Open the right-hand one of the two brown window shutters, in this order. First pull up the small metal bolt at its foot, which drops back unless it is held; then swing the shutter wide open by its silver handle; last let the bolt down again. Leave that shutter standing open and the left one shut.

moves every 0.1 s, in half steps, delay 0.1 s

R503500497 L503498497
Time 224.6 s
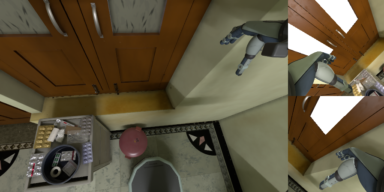C567 R562564310500600500487500599081t513490603i518589604m503590605r489590602e598562239 L445552264499600500513500401081t513510603i518411604m503411605r489410602e467563206

R503506492494504504500t500503501i500498501m500499500r500499500 L505510504501500492500t500497501i500502501m500501500r500501500
R503516486483512511500t500510503i500495502m500497501r500497500 L510526514499500478500t500491502i500505501m500503500r500503500
R501524479474518518500t500502501i500498501m500497500 L512546526498498465500t500499500i500501500m500501500
R500532477468522525500t500512502i500493502m500495500r500497500 L514558533497496454500t500499500i500501500r500501500
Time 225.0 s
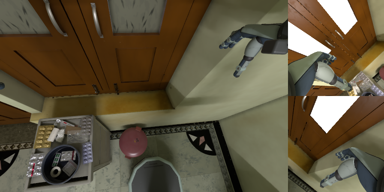C567 R562567307493599490494510599078t513496605i518585606m503587606r490587602e599561239 L446557267513599500513498401079t513505605i518415605m503412605r490413602e465565205

R498534476463524527500t500499500i500501500m500500499r500499500 L516566538497496450500m500501500r500502500
R495534477460526528500i500501500m500501500r500498500 L516568538495496449500i500502500m500501500r500501500
R495534479461526526500t500509501i500496501m500497500r500497500 L518570538490494450500t500498500i500503500m500504500r500503500
R494534481461524526500t500499499i500501499m500498500r500499500 L518572540488492449500t500495501i500503501m500501500r500504500e464538513
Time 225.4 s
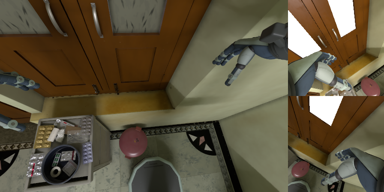C567 R559574302468588464508540591070t512501606i518582606m503584605r490584602e605560239 L450572276551586496514486402077t513505604i518417605m503415605r490415602e458570204

R492532480461524526500t500500499i500499499m500495500r500497500 L518576540488492451500t500482502i500510502m500505501
R492532482460524528500i500500499r500497500 L516578540485492452500t500498500i500502500m500503500
R487532483460524528500t500501499i500496500m500496500r500496500 L516578538483490453500t500501499i500501499m500504500r500503500
R487530483461522526500t500512501i500493501m500497500r500495500 L518580538480490455500t500501500i500498500m500501500r500504500
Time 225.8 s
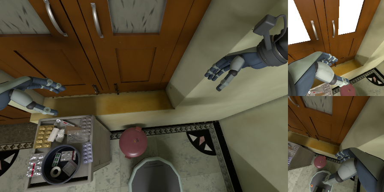C567 R556580299448569451512563576069t513499605i518581605m503581605r490581602e613561241 L453586284575566492513473405067t513499605i518421606m503418605r490418602e451578207

R485528484461522526500t500501500i500499500m500499500r500499500 L518582540477488456500t501484500i500509501m500505500r500504500
R483528488461522526500t500500499i500498500m500497500r500498500 L518584540477486458500t500501500i500501500m500501500r500501500
R481528489460524528500t500499499i500498499m500496500r500497500 L518586538474486459500t500502499i500500499m500504500r500503500
R478526490460524528500t500499500i500499500m500499500 L518588538474484461500i500499499m500504500r500503500
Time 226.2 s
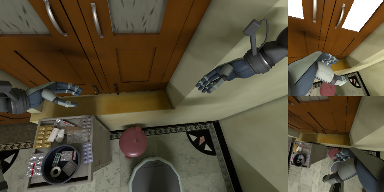C567 R551585296428542445509584553062t513503604i518577606m503577605r490578602e622565245 L457603293592537490509453412061t513495605i518423606m503421606r490422602e446587211

R476524489459522526500t501515500i500493500m500495500r500496500 L518590538471482462500t500500499i500502499r500505500
R476524491459520526500t500502500i500498500m500498500r500499500 L519590536470482464500i500501500m500501500
R473524492459522526500t500502500i500497500m500496500r500497500 L517592536470480466500t500484499i500508500m500505499r500504500
R470522494459522526500t500506500i500496500m500496500r500496500 L517592536469478468500t500499500i500502500m500502500r500501500
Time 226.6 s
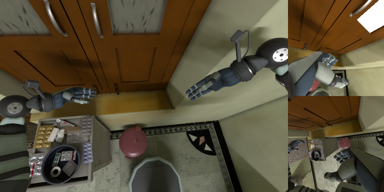C567 R545589295414511449498597525053t513508605i518573606m503574605r490574602e631572250 L460621302599510497505434425053t513492605i518427605m504425605r490427602e443598215

R469520493459522526500t501520497i500489499m500493499r500496500 L518594534466476469500t500499500i500504500m500504500r500504500
R466518494459522526500t500500499i500499500m500498500r500498500 L518594534465474473500t500495500i500504500r500505500
R463518495459522526500t500498500i500498500m500499500r500497500e517546529 L516594533466472475500t501479497i500511499m500506499r500505500
R463516497459522526500t499493501m500497500r500495500 L516592531466470475500t500501500i500501500m500501500r500501500
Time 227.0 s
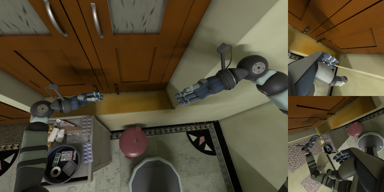C567 R537592295408482465482598497041t513515604i518568605m504569605r490570602e636581256 L463641310598490515500417444038t513482604i518434605m504430605r490432602e441608220

R460516499459522526500m500497500r500496500 L515592529468468478500t499504500i500501500m500503500r500503500
R458514500459522526500m500500501r500499500 L515590529468466482500t499506500i500501500m500504500r500504500
R458512500459522526500t500501500i500498500m500498500r500498500 L516590527468464482500t500499500i500504500m500505500r500505500
R457510502459522526500t500505500i500497500m500499500r500496500 L515588524469462485500t500497500i500504500m500505500r500504500
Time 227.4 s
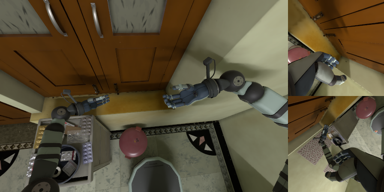C567 R528594296410458489462588473041t512513605i518566605m504567606r490567602e638590262 L465660318589482541497406465037t513485604i518436605m504435605r490436602e442616223

R453508502457520525500t501517497i500491499m500495499 L513588522471460485500t500496500i500504500m500505500r500504500
R448508503458520523500t500502500i500498500m500497500 L513584524474458489500t500498500i500501500m500502500r500503500e513522524
R447506507458522523500t500501500i500498500r500498500 L512584521476456489500t501487498i500507499m500503500r500503500
R446504508458522523500t500494501i500502500m500498500 L512580519478454490500t500500501i500501500m500501500r500501500
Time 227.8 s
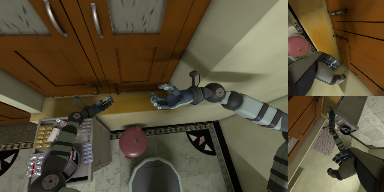C567 R517596298419444517443569455029t513520604i518561605m504563605r490563602e634599267 L467679324571484569496402482027t513479604i518441605m504439605r490440602e444621226

R446502508458522523500 L510578519479452493500t500498500i500502500m500501500r500501500
R444500510458522523500 L510576519483452494500t501484495i500510498m500507499
R441498511458524523500t500499500 L510574519487450495500t500502500i500499500m500502500
R438496514456524523500 L511574517489450496500
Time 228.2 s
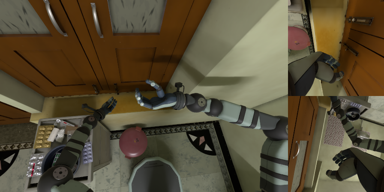C567 R505596302434442547426543448032t513517604i518562605m504562605r490562602e624606272 L468696329542491590494400493012t513470602i518447604m504444605r490441602e446626231

R437496516457524521500 L509572516492450497500i500494501
R436494518458524521500 L507570515494448500500
R439492516461522520500 L508564513496450501500
R441490515464520519500e421544502 L508556513500456500500
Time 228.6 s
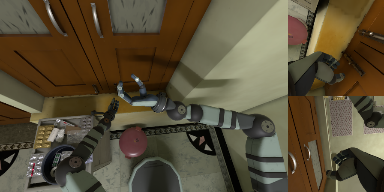C567 R492595307451452573413516453032t513517604i518562605m504562605r490562602e608611273 L468711333508495600494400496026t513480604i518441605m504442605r490441602e453635238

R453490513469518515500e430552499 L507546511502464501500
R466494511475514510500e443546494 L506534506502472501500
R481496506485508507500e460530494 L504520501502482501500
hold
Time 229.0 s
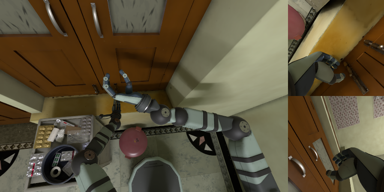C567 R484595310463463585408500460032t513517604i518562605m504562605r490562602e596620273 L468719335487494599495400494026t513480604i518441605m504442605r490441602e460643242

hold
hold
hold
hold
hold
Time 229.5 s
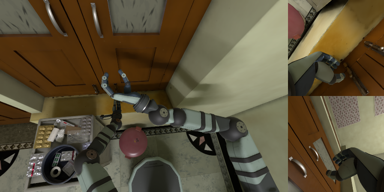C567 R484595310463463585408500460032t513517604i518562605m504562605r490562602e595620273 L468719335486494599495400493026t513480604i518441605m504442605r490441602e460643242

R504496495 L503494499
hold
hold
hold
L502498501
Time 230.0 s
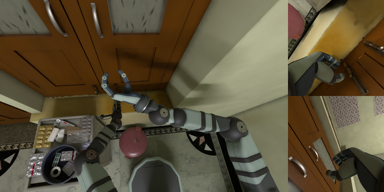C567 R484594310463463585408500460032t513517604i518562605m504562605r490562602e596620273 L468719335486494599495400493026t513480604i518441605m504442605r490441602e460642242

L500494513499498502500
L501490526
L500488540497498501500
L498488548497498503500t500499500
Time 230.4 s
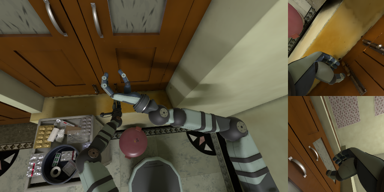C567 R484594310463463585408500460032t513517604i518562605m504562605r490562602e596620273 L468718341485495599495400494026t513480604i518441605m504442605r490441602e463643244

L496488554
L495488551499498502500
R503496497 L496492541
L498494529
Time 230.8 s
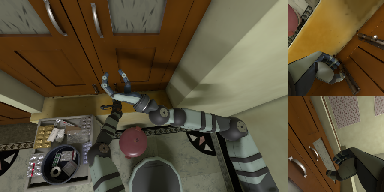C567 R484594310463463585408500460032t513517604i518562605m504562605r490562602e595620273 L467716351484496599497400495025t513479604i518441605m504442605r490441602e472646249

L498496516
L499494510
hold
L503496499
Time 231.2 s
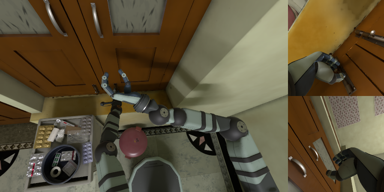C567 R484594310463463585408500460032t513517604i518562605m504562605r490562602e595620273 L466716354484496599497400495025t513479604i518441605m504442605r490441602e476649250

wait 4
L504498495
hold
L504496495
hold
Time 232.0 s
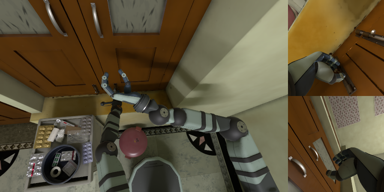C567 R484594310463463585408500460032t513517604i518562605m504562605r490562602e596620273 L466716354484496599497400495025t513479604i518441605m504442605r490441602e476649250

hold
hold
L501496498
L502496501
L501496503
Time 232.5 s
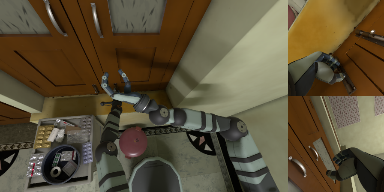C567 R484594310463463585408500460032t513517604i518562605m504562605r490562602e596620273 L466716355484496599497400495025t513479604i518441605m504442605r490441602e477649250

L502496505
L501496496
L502494494
Lm499498501
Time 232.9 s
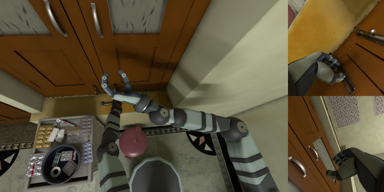C567 R484594310463463585408500460032t513517604i518562605m504562605r490562602e595620273 L466716355484496599497400495025t513479604i518441605m504442605r490441602e477649250

hold
hold
hold
L505500498t500498500i500502500m500501501r500502500
L507502498499500502500t500495500i500504500m500504500r500505500
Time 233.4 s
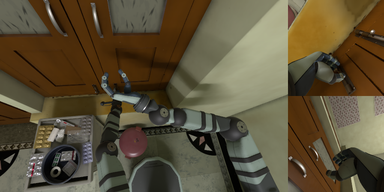C567 R484594310463463585408500460032t513517604i518562605m504562605r490562602e596620273 L466716355484496599497400495024t513479604i518442605m503443605r490442602e477649250

Li500504500m500504500
Lt500496500i500504500m500504500r500505500
Lt500496500i500504500m500504500r500505500
Lt500496500i500504500m500504500r500505500
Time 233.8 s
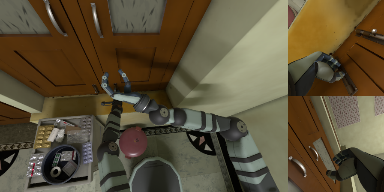C567 R484594310463463585408500460032t513517604i518562605m504562605r490562602e596620273 L467717355484496599497400496014t513474604i518446605m503448605r490447602e478650250

Lt500496500i500505500m500504500r500505500
Lt500496500i500505500m500504500r500505500
L501494496t500496500i500505500m500502500r500505500
Lt499496500i500505500m500499500r500505500
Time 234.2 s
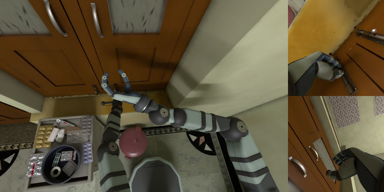C567 R484594310463463585408500460032t513517604i518562605m504562605r490562602e596620273 L467717355484496599497400496005t513469604i518452605m503452605r490453602e478649250

L501488496t499496500i500505500
L502482494t500496500i500504500
L502474494t500497499i500502499m501503499r500502500
L503470497t501495498i500503498
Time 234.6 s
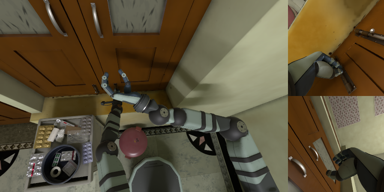C567 R484594310463463585408500460032t513517604i518562605m504562605r490562602e595620273 L467714355484496599497400496000t513466605i518456606m503449606r490458602e475646250

L503468497t501497498i500502498
L504466495t501493498i500503499m500505499r500503500
L502472494t501492498m500505499
L501478496t501491497i499503498m500505498
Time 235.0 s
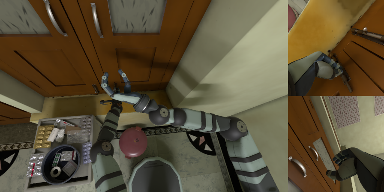C567 R484594310463463585408500460032t513517604i518562605m504562605r490562602e596620273 L467708355484496599497400495000t512466604i518459605m503451606r490460603e471641250

Lt501490497m500506498
Lt501489496i499504498
Lt502488496i500505498
hold
L503496497m501507498
L504496489t502487495i499505498m501507497r500501500
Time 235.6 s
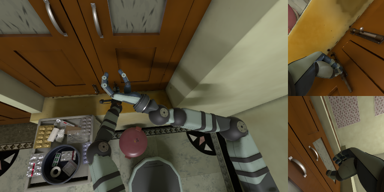C567 R484594310463463585408500460032t513517604i518562605m504562605r490562602e596620273 L467707355484496599497400495000t512465604i518460605m503451606r490461602e471640250

L505496480500498500500m501508497
L510496467
L513496458502498501500
L516496448502498501500
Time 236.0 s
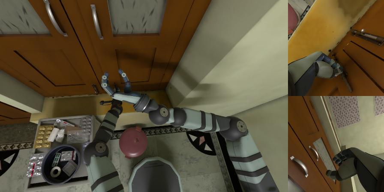C567 R484594310463463585408500460032t513517604i518562605m504562605r490562602e596620273 L468707351483496598497400496000t512465605i518460605m504451607r490462602e466637248

L521496442i499506498
L524496438499498502500
L528496440499496502500
L528498446
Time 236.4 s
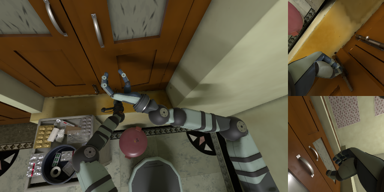C567 R484594310463463585408500460032t513517604i518562605m504562605r490562602e596620273 L471707339481496598498400495000t512465604i517459605m504451607r490462602e459634243

L526498452
L522498461500500500500
L521498469500498500500
L516498478
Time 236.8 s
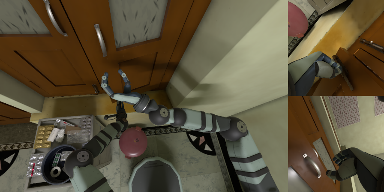C567 R484594310463463585408500460032t513517604i518562605m504562605r490562602e596620273 L476707330480496598499400495000t512465604i517459605m504450608r490462602e457633241

L514498484
L510498491
Lt502488496
hold
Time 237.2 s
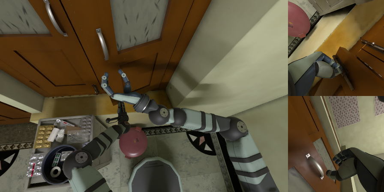C567 R484594310463463585408500460032t513517604i518562605m504562605r490562602e596620273 L477707327479495598499400495000t512464604i517458605m504450608r490462602e456633241

hold
R498490512498498499500e490508499 Lt502486495i500508497m500510495
R492482529497494497500e482510496 Lt502485494i500509496
R486478540496492494500e473506492 L504498499m500511494
R485478543496492494500e470498489
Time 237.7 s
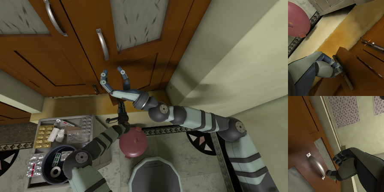C567 R482592314460465585409501458032t513517604i518562605m504562605r490562602e593621272 L477707327479495598499400495000t512464604i519459605m503450608r490462602e456633241

R485476543497492497500e457492489
R484478539t500501500i500499500m500499500r500499500e454490486 Li497508497m501512495
R487484531498498499500t500503500e459486485
R492488523t500508499i500496500m500498500r500495500e469486487 Lt502489497i498507498m501509496
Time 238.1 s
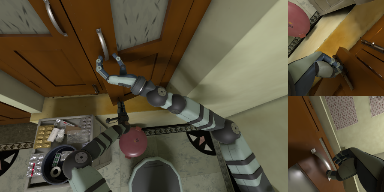C567 R477588323456468584411502454031t513517604i518561605m504561605r490561602e585619269 L477707327479495598499400495000t512464604i518458605m502450608r490462602e456633241

R497490514t500502500i500498500m500498500r500497500e481490489 L507498498t501496499i500503499m501503499
R499494508t500503500i500496500m500496500r500495500e482494491 Lt500500499i501500500m500499500
Rt500502500i500496500m500496500r500495500 L510496497i501499500r500499500
R503496499t500503500i500496500m500496500r500495500 L510494495t500500499i501498500m500499499r500498500
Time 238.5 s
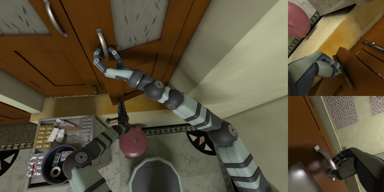C567 R476587327456468584411502454023t513522604i518558605m504558605r490556602e582617268 L478707327479496598499400495000t512465605i519458605m502449608r490462602e456633241

Rt500503500i500496500m500496500r500495500 L508494494t501500500i501498500m500499499
R503498497t500503500i500496500m500496500r500495500 L506492496t501502500i501495500m500497499r500496500
Rt500503500i500496500m500496500r500495500 Lt501506500i502488499m501496498r500492500
Rt500503500i500496500m500495500r500495500 L501494498t501507500i500488500m501497497r500490500
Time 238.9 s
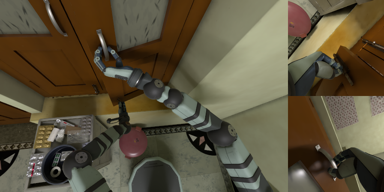C567 R476587327456468584411502454014t513526604i518552605m504553605r490550602e582617268 L479706327479496598499400495003t512467604i519458606m502445608r490459602e456632241

Rt500503500i500496500m500495500r500495500 Li500490499
Rt499503500i500496500m500495500r500500499 Li498492500m502503497r500493500
Rt499504500i500495500m500495500 Lm502507497
Rt500499500i500495500m500495500 Li497494501m502509497
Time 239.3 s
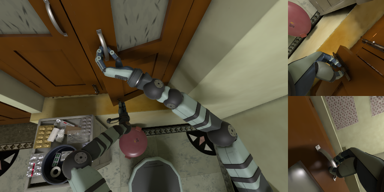C567 R476587326456468584411502454007t513528604i518548605m504547605r490548602e582617268 L479705327479496598499400495017t513473604i519449604m502438606r490449602e456632241

Ri500495500m500500499 Lm502511496
Rt500504499i500499499m500499499 Lm502513496
Rt501511497i500496497m500497498 L503502497t500504500i497489501m503510496r500496500
Rt501515495i499494496m500495498r500499500 L503508497i497488501m503511496
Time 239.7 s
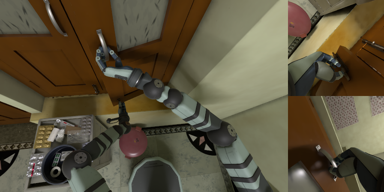C567 R476587327456468584411502454002t513530604i518544605m504546605r490549602e582617268 L479706327479496598499400495019t513475604i518449604m502438606r490446602e456632241

L503516497i497487502
Rr500497499 L503520497i497488502m503514495
Rt501510497r500496498 L505522491t500501500i496488502m503515495
Rt501509497 L506518483i496488502m503516494
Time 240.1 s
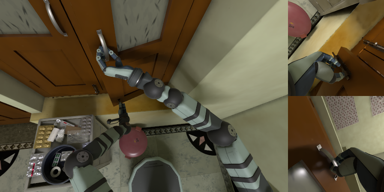C567 R476587327456468584411502454000t513533603i517543604m503544605r489550602e582617268 L479710326479496598499400495024t513477604i518446604m501436606r490443602e457635241

Ri500496499 L506514477i496487502m504517494
Ri500497499r501500500 L505516474m504518494
Rt501503499i500499500m500501500r500502501 L502522475i496484502m504518493
R499498502500500500500t501504499i500498500 L501532479i496483502m504518493
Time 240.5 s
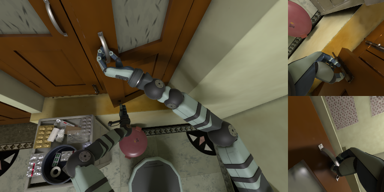C567 R476587326455468584411502454000t513534603i517542604m504542604r490548601e582617268 L480711324479494598498400494022t512478604i518449604m501438606r490443602e457636241

Rt501506498 L499536485i496480502m503518492
Rt501508497i500497499m500499500r500499500 L496534492i496476502
Rt501510497 L496532501i496471503
Rt501510496i500497498 L495526509i497466504m503514492
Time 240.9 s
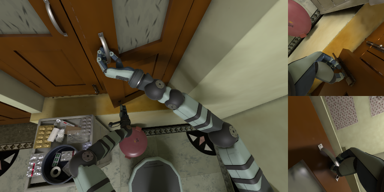C567 R476587326455468584412502453000t513534603i517542604m504542604r490548602e582617268 L480717324479496598499400495021t512478604i515438606m504451601r490443602e459639242

Rt501510496i500496498r500499500 L495498520i500496500m501500500
R503496492t502510496m500499499 L499488510i503512499m501494503
L501480503i503517499m501492504
R504496489m500499500r500499500 L501472503i502518498m501492503
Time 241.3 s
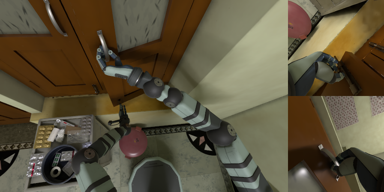C567 R476587328456469584411502454000t513535603i518542604m504542603r490548602e581617268 L479717326480497598498400496026t512478604i516429606m505451602r490443602e459639242

L499464502i501521498m499494503
L497454501i501526497
R506496489r500498499 L497450501i500533496
L497448501i500541494m499500500
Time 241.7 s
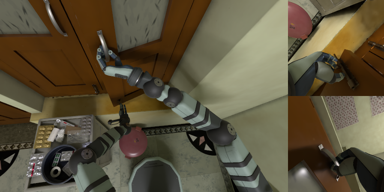C567 R476587328455469584411502454000t513535603i518542604m503542604r490547602e582617268 L479714327480498598498400497036t512478604i518417605m505443605r490443602e458636242

L497446501i499549492
L500448500i499557491m499501500
L500452500i501537503m499501500r500492500
Lt501491499i501489501m500507499r500495500
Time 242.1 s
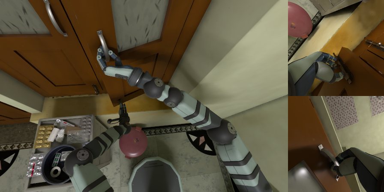C567 R476587327455469584411502454000t513535603i518542604m503542604r489548602e582617268 L479706327479496598498400495017t512477604i518451603m503443605r490443602e455632240

Rr500499500 Lt500501500i500492502m500501500r500502500
R501500498 L501502503499500502500i500497500m500501499
Lm501501499
R502498494 Li499498501
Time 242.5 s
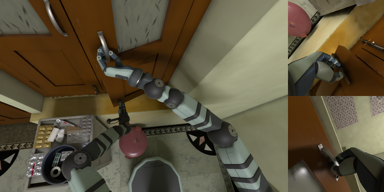C567 R476587327455468584411502454000t513535603i518542604m503542604r489548602e582617268 L479705327479496598499400496021t512477604i518446604m503443605r490443602e456632240

R506498489r501498499 L510498491m501501499
R510498483502496501500 L519498477
R516498474501494503500 L527500467500500500500i499498501
R521498469503492503500 L528500463500498500500m500503499
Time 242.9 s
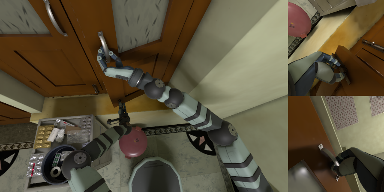C567 R477587325454468583412502452000t513535603i518542604m503542604r490547602e585618269 L480705324479496598499400495023t512478604i518444605m504442605r490443602e455633240

R526498463503490503500 L529500461499498497500e501498503
R533498456503490503500t501507498i499496499r499500500 L532498458499498497500
R541498451505488504500t501505498i500497499 L537498456499498497500
R546498448505486504500 L543496452497496497500i500501499
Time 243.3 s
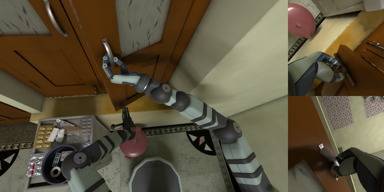C567 R482587318450465579415501447000t512535603i517542604m503542604r489547602e594622272 L487706317477497597498400496023t512478604i517442606m504444605r490443602e455633240

R548496449504484506500t501506498i500497499 L547496451497496497500
R552496450506486506500 L548496454497496497500
R553498453506486506500 L551496457496496494500
R554498456506486506500t501508498i499496499r501498499 L553496459496496494500i501501500
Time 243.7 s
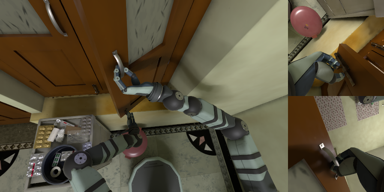C567 R492587308443461572421501438000t512534603i518542604m503542604r489548602e606627274 L496706307475500597495400499022t512478604i517443605m504444605r490443602e456638240

R555498458506486506500 L554496462498496495500
R556496461506488506500t501509497 L558496463498498495500i500502500
R560496462506488506500t502510496i500495498 L559496466498498495500
R561498465506488506500t502511496m500498500 L561496466499498496500
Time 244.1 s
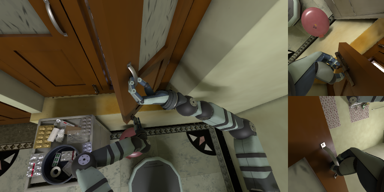C567 R504586299438455564428500430000t512535604i517542605m503542604r490549602e618631274 L508706299472505596490401502022t512478604i518443605m504444605r490443602e459651237

R563498467506488506500i500494497 L559496470502496494500m500500501
R562498469506488506500m500498499 L561496471504498495500
R563498473508488507500t501511496 L563496473506498496500
R564498474508488507500 L564496476506498496500
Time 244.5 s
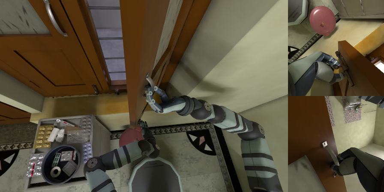C567 R515586294435450557434501425000t513535603i518541604m503540604r490549602e629634272 L519706294471505595487401501022t512478604i518443605m504443606r490443602e467665235

R564498476506488506500t502511496 L565496479508498496500m500500499
R565498479506488508500r500497499 L564496480508500496500
R566498483506488508500 L566498483510500497500e560510523
R565498485506488508500 L564498487510500497500
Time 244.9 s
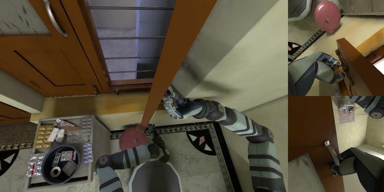C567 R528586290433444549441501420000t512535603i518541604m503540604r490550603e640637268 L532706290470501595484401496023t512478604i518443606m503443605r490443602e478669238

R564496487506490506500 L563498489510500497500i500503500
R561498490506490506500 L560500492508500496500i500503499
R554498492506490508500 L555500494508500496500e548488526
R547498493504492508500 L548500496507500498500e543486524
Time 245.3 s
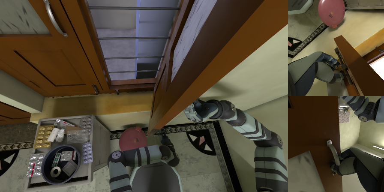C567 R541586288432439541447502415000t512535603i518541604m503541604r490550603e649639263 L545706288469496595482402490022t512478604i518444605m503443605r490443602e489669243

R540498495502494505500 L539498499507500498500
R531498496503494503500 L533498497
R525498496503494503500 L524498498503500499500
R517498495 L518500498i499501500
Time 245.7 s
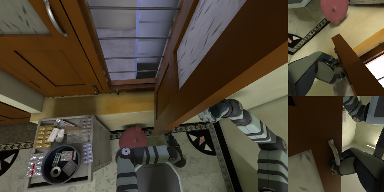C567 R549586288432436537451502413000t512535603i518541604m503541604r489550603e653640260 L553706288469492595481403486022t512478604i518444605m503443605r490443602e496668246

R510498497 L511500498
L503498497501500498500
L499498496
hold
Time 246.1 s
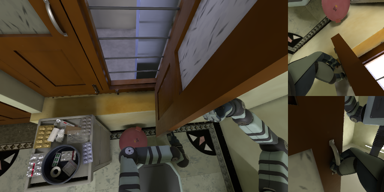C567 R552586288432435536452502412000t512535603i518542604m503541604r489549603e654640259 L555706288469492595481403485022t512478604i517444605m503443605r490443602e498668246

Li500501500
hold
R496498494
R494498494 L494500498
R492498493
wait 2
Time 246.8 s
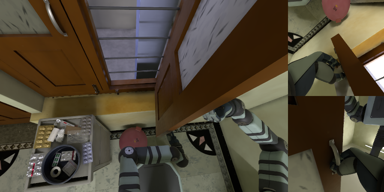C567 R551586288433435536452502412000t512535603i518541604m503541604r489549602e654640259 L555706288469492595481403485022t512478604i517444605m503443605r490443602e497668246

hold
L502500494i501500500
L505506493500498500500
L503518492
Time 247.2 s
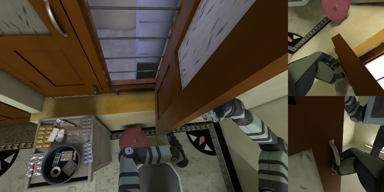C567 R551586288433435536452502412000t512535603i518541604m503541604r489549602e654640259 L555707288468492594481403485022t512478604i518443605m503443605r490443602e498668246

L500528494
L499534497e508484513
L499534497e509484512
L496530499i499500499e508490507
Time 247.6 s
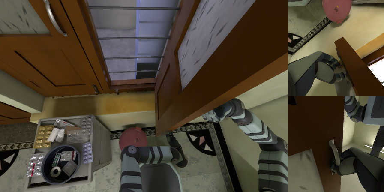C567 R551586288433435536452502412000t512535603i518541604m503541604r489549602e654640260 L555713288468492594481403485022t512478604i518443606m503443605r490443602e500666248

L497522497e508494503
L497512497
hold
Li500500501
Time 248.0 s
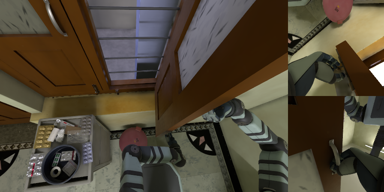C567 R551586288433435536452502412000t512535603i518541604m503540604r489549602e654640259 L555717288468492594481403485023t512478604i517443605m503443605r490443602e501665248

L499498497
Ri499495498
Rt501503498i500502500m500505501r500502500 L500498494
R498498493t500489501i501514502m499514502r500510500 L502498488
R498500493t500479501i501519501m499522501r500515500 L505500480
Rt500479501i501523501m500517500 L506500472
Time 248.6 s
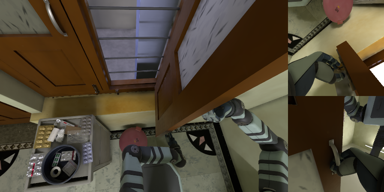C567 R551586287433435536452502412006t512530604i518547605m503550605r489555603e654640259 L556717286468492594481403485022t512478604i517443606m503443605r490443602e502666248

R497500497t500487500i500520500m501512500r500508500 L509502463
R499500497i499515499 L512504453
Ri498510499 L517504447
R499502496 L518502445
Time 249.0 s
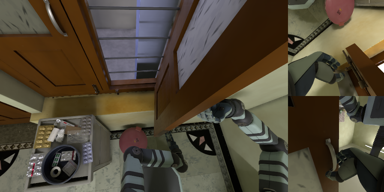C567 R551586287433435536452502412042t512513604i517571604m503565605r489566603e654640259 L559717277468492594481403485022t512478604i517443606m503443605r490443602e504669245

R502504494i499502500 L516504448
R505506491i500495501 L511502457
R512512489i501493501 L505500474
R520520486i501494501e517518481 L501500490
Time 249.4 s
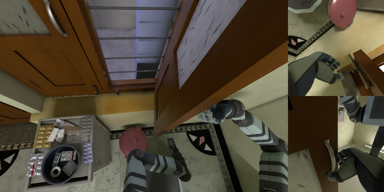C567 R553587286433435536452502412043t512513604i517570605m503566605r489566603e656641258 L562718269468492594481403485022t512478604i517443606m503443605r490443602e508672243

R530530481
R538538475
R542540472
R538538475
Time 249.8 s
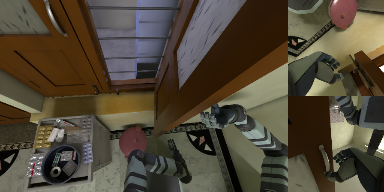C567 R560594283433436536452502413041t512513604i518566606m503566605r489566603e663644250 L562718269468492594481403485022t512478604i517443606m503443605r490443602e508672243

R522522485
R505508493
hold
hold
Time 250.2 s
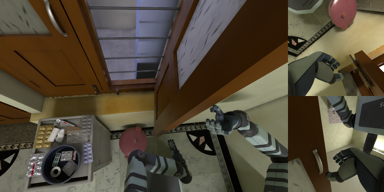C567 R564598280433435536452502412041t512513604i518566606m503566605r489566603e666645247 L562718269468492594481403485022t512478604i517443606m503443605r490443602e508672243

R499498497
hold
R501498496
R501498498
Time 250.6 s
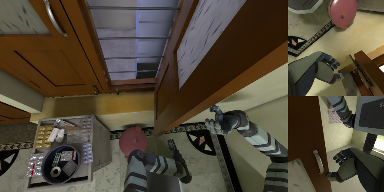C567 R564598281433435536452502412041t512513604i518566606m503566605r489566603e666645246 L562718269468492594481403485022t512478604i517443606m503443605r490443602e508672243

hold
hold
hold
hold
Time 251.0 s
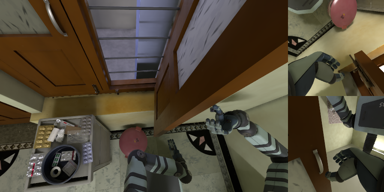C567 R564598281433435536452502412041t512513604i518566606m503566605r489566603e666645246 L562718269468492594481403485022t512478604i517443606m503443605r490443602e508672243

hold
hold
hold
hold
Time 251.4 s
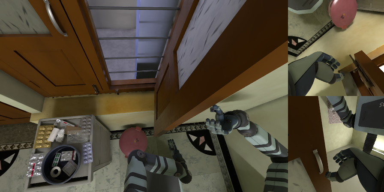C567 R564598281433435536452502412041t512513604i518566606m503566605r489566603e666645246 L562718269468492594481403485022t512478604i517443606m503443605r490443602e508672243

hold
hold
hold
hold
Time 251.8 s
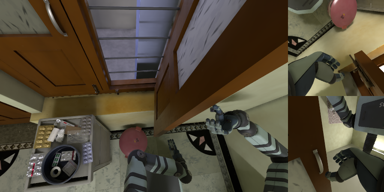C567 R564598281433435536452502412041t512513604i518566606m503566605r489566603e666645246 L562718269468492594481403485022t512478604i517443606m503443605r490443602e508672243

done
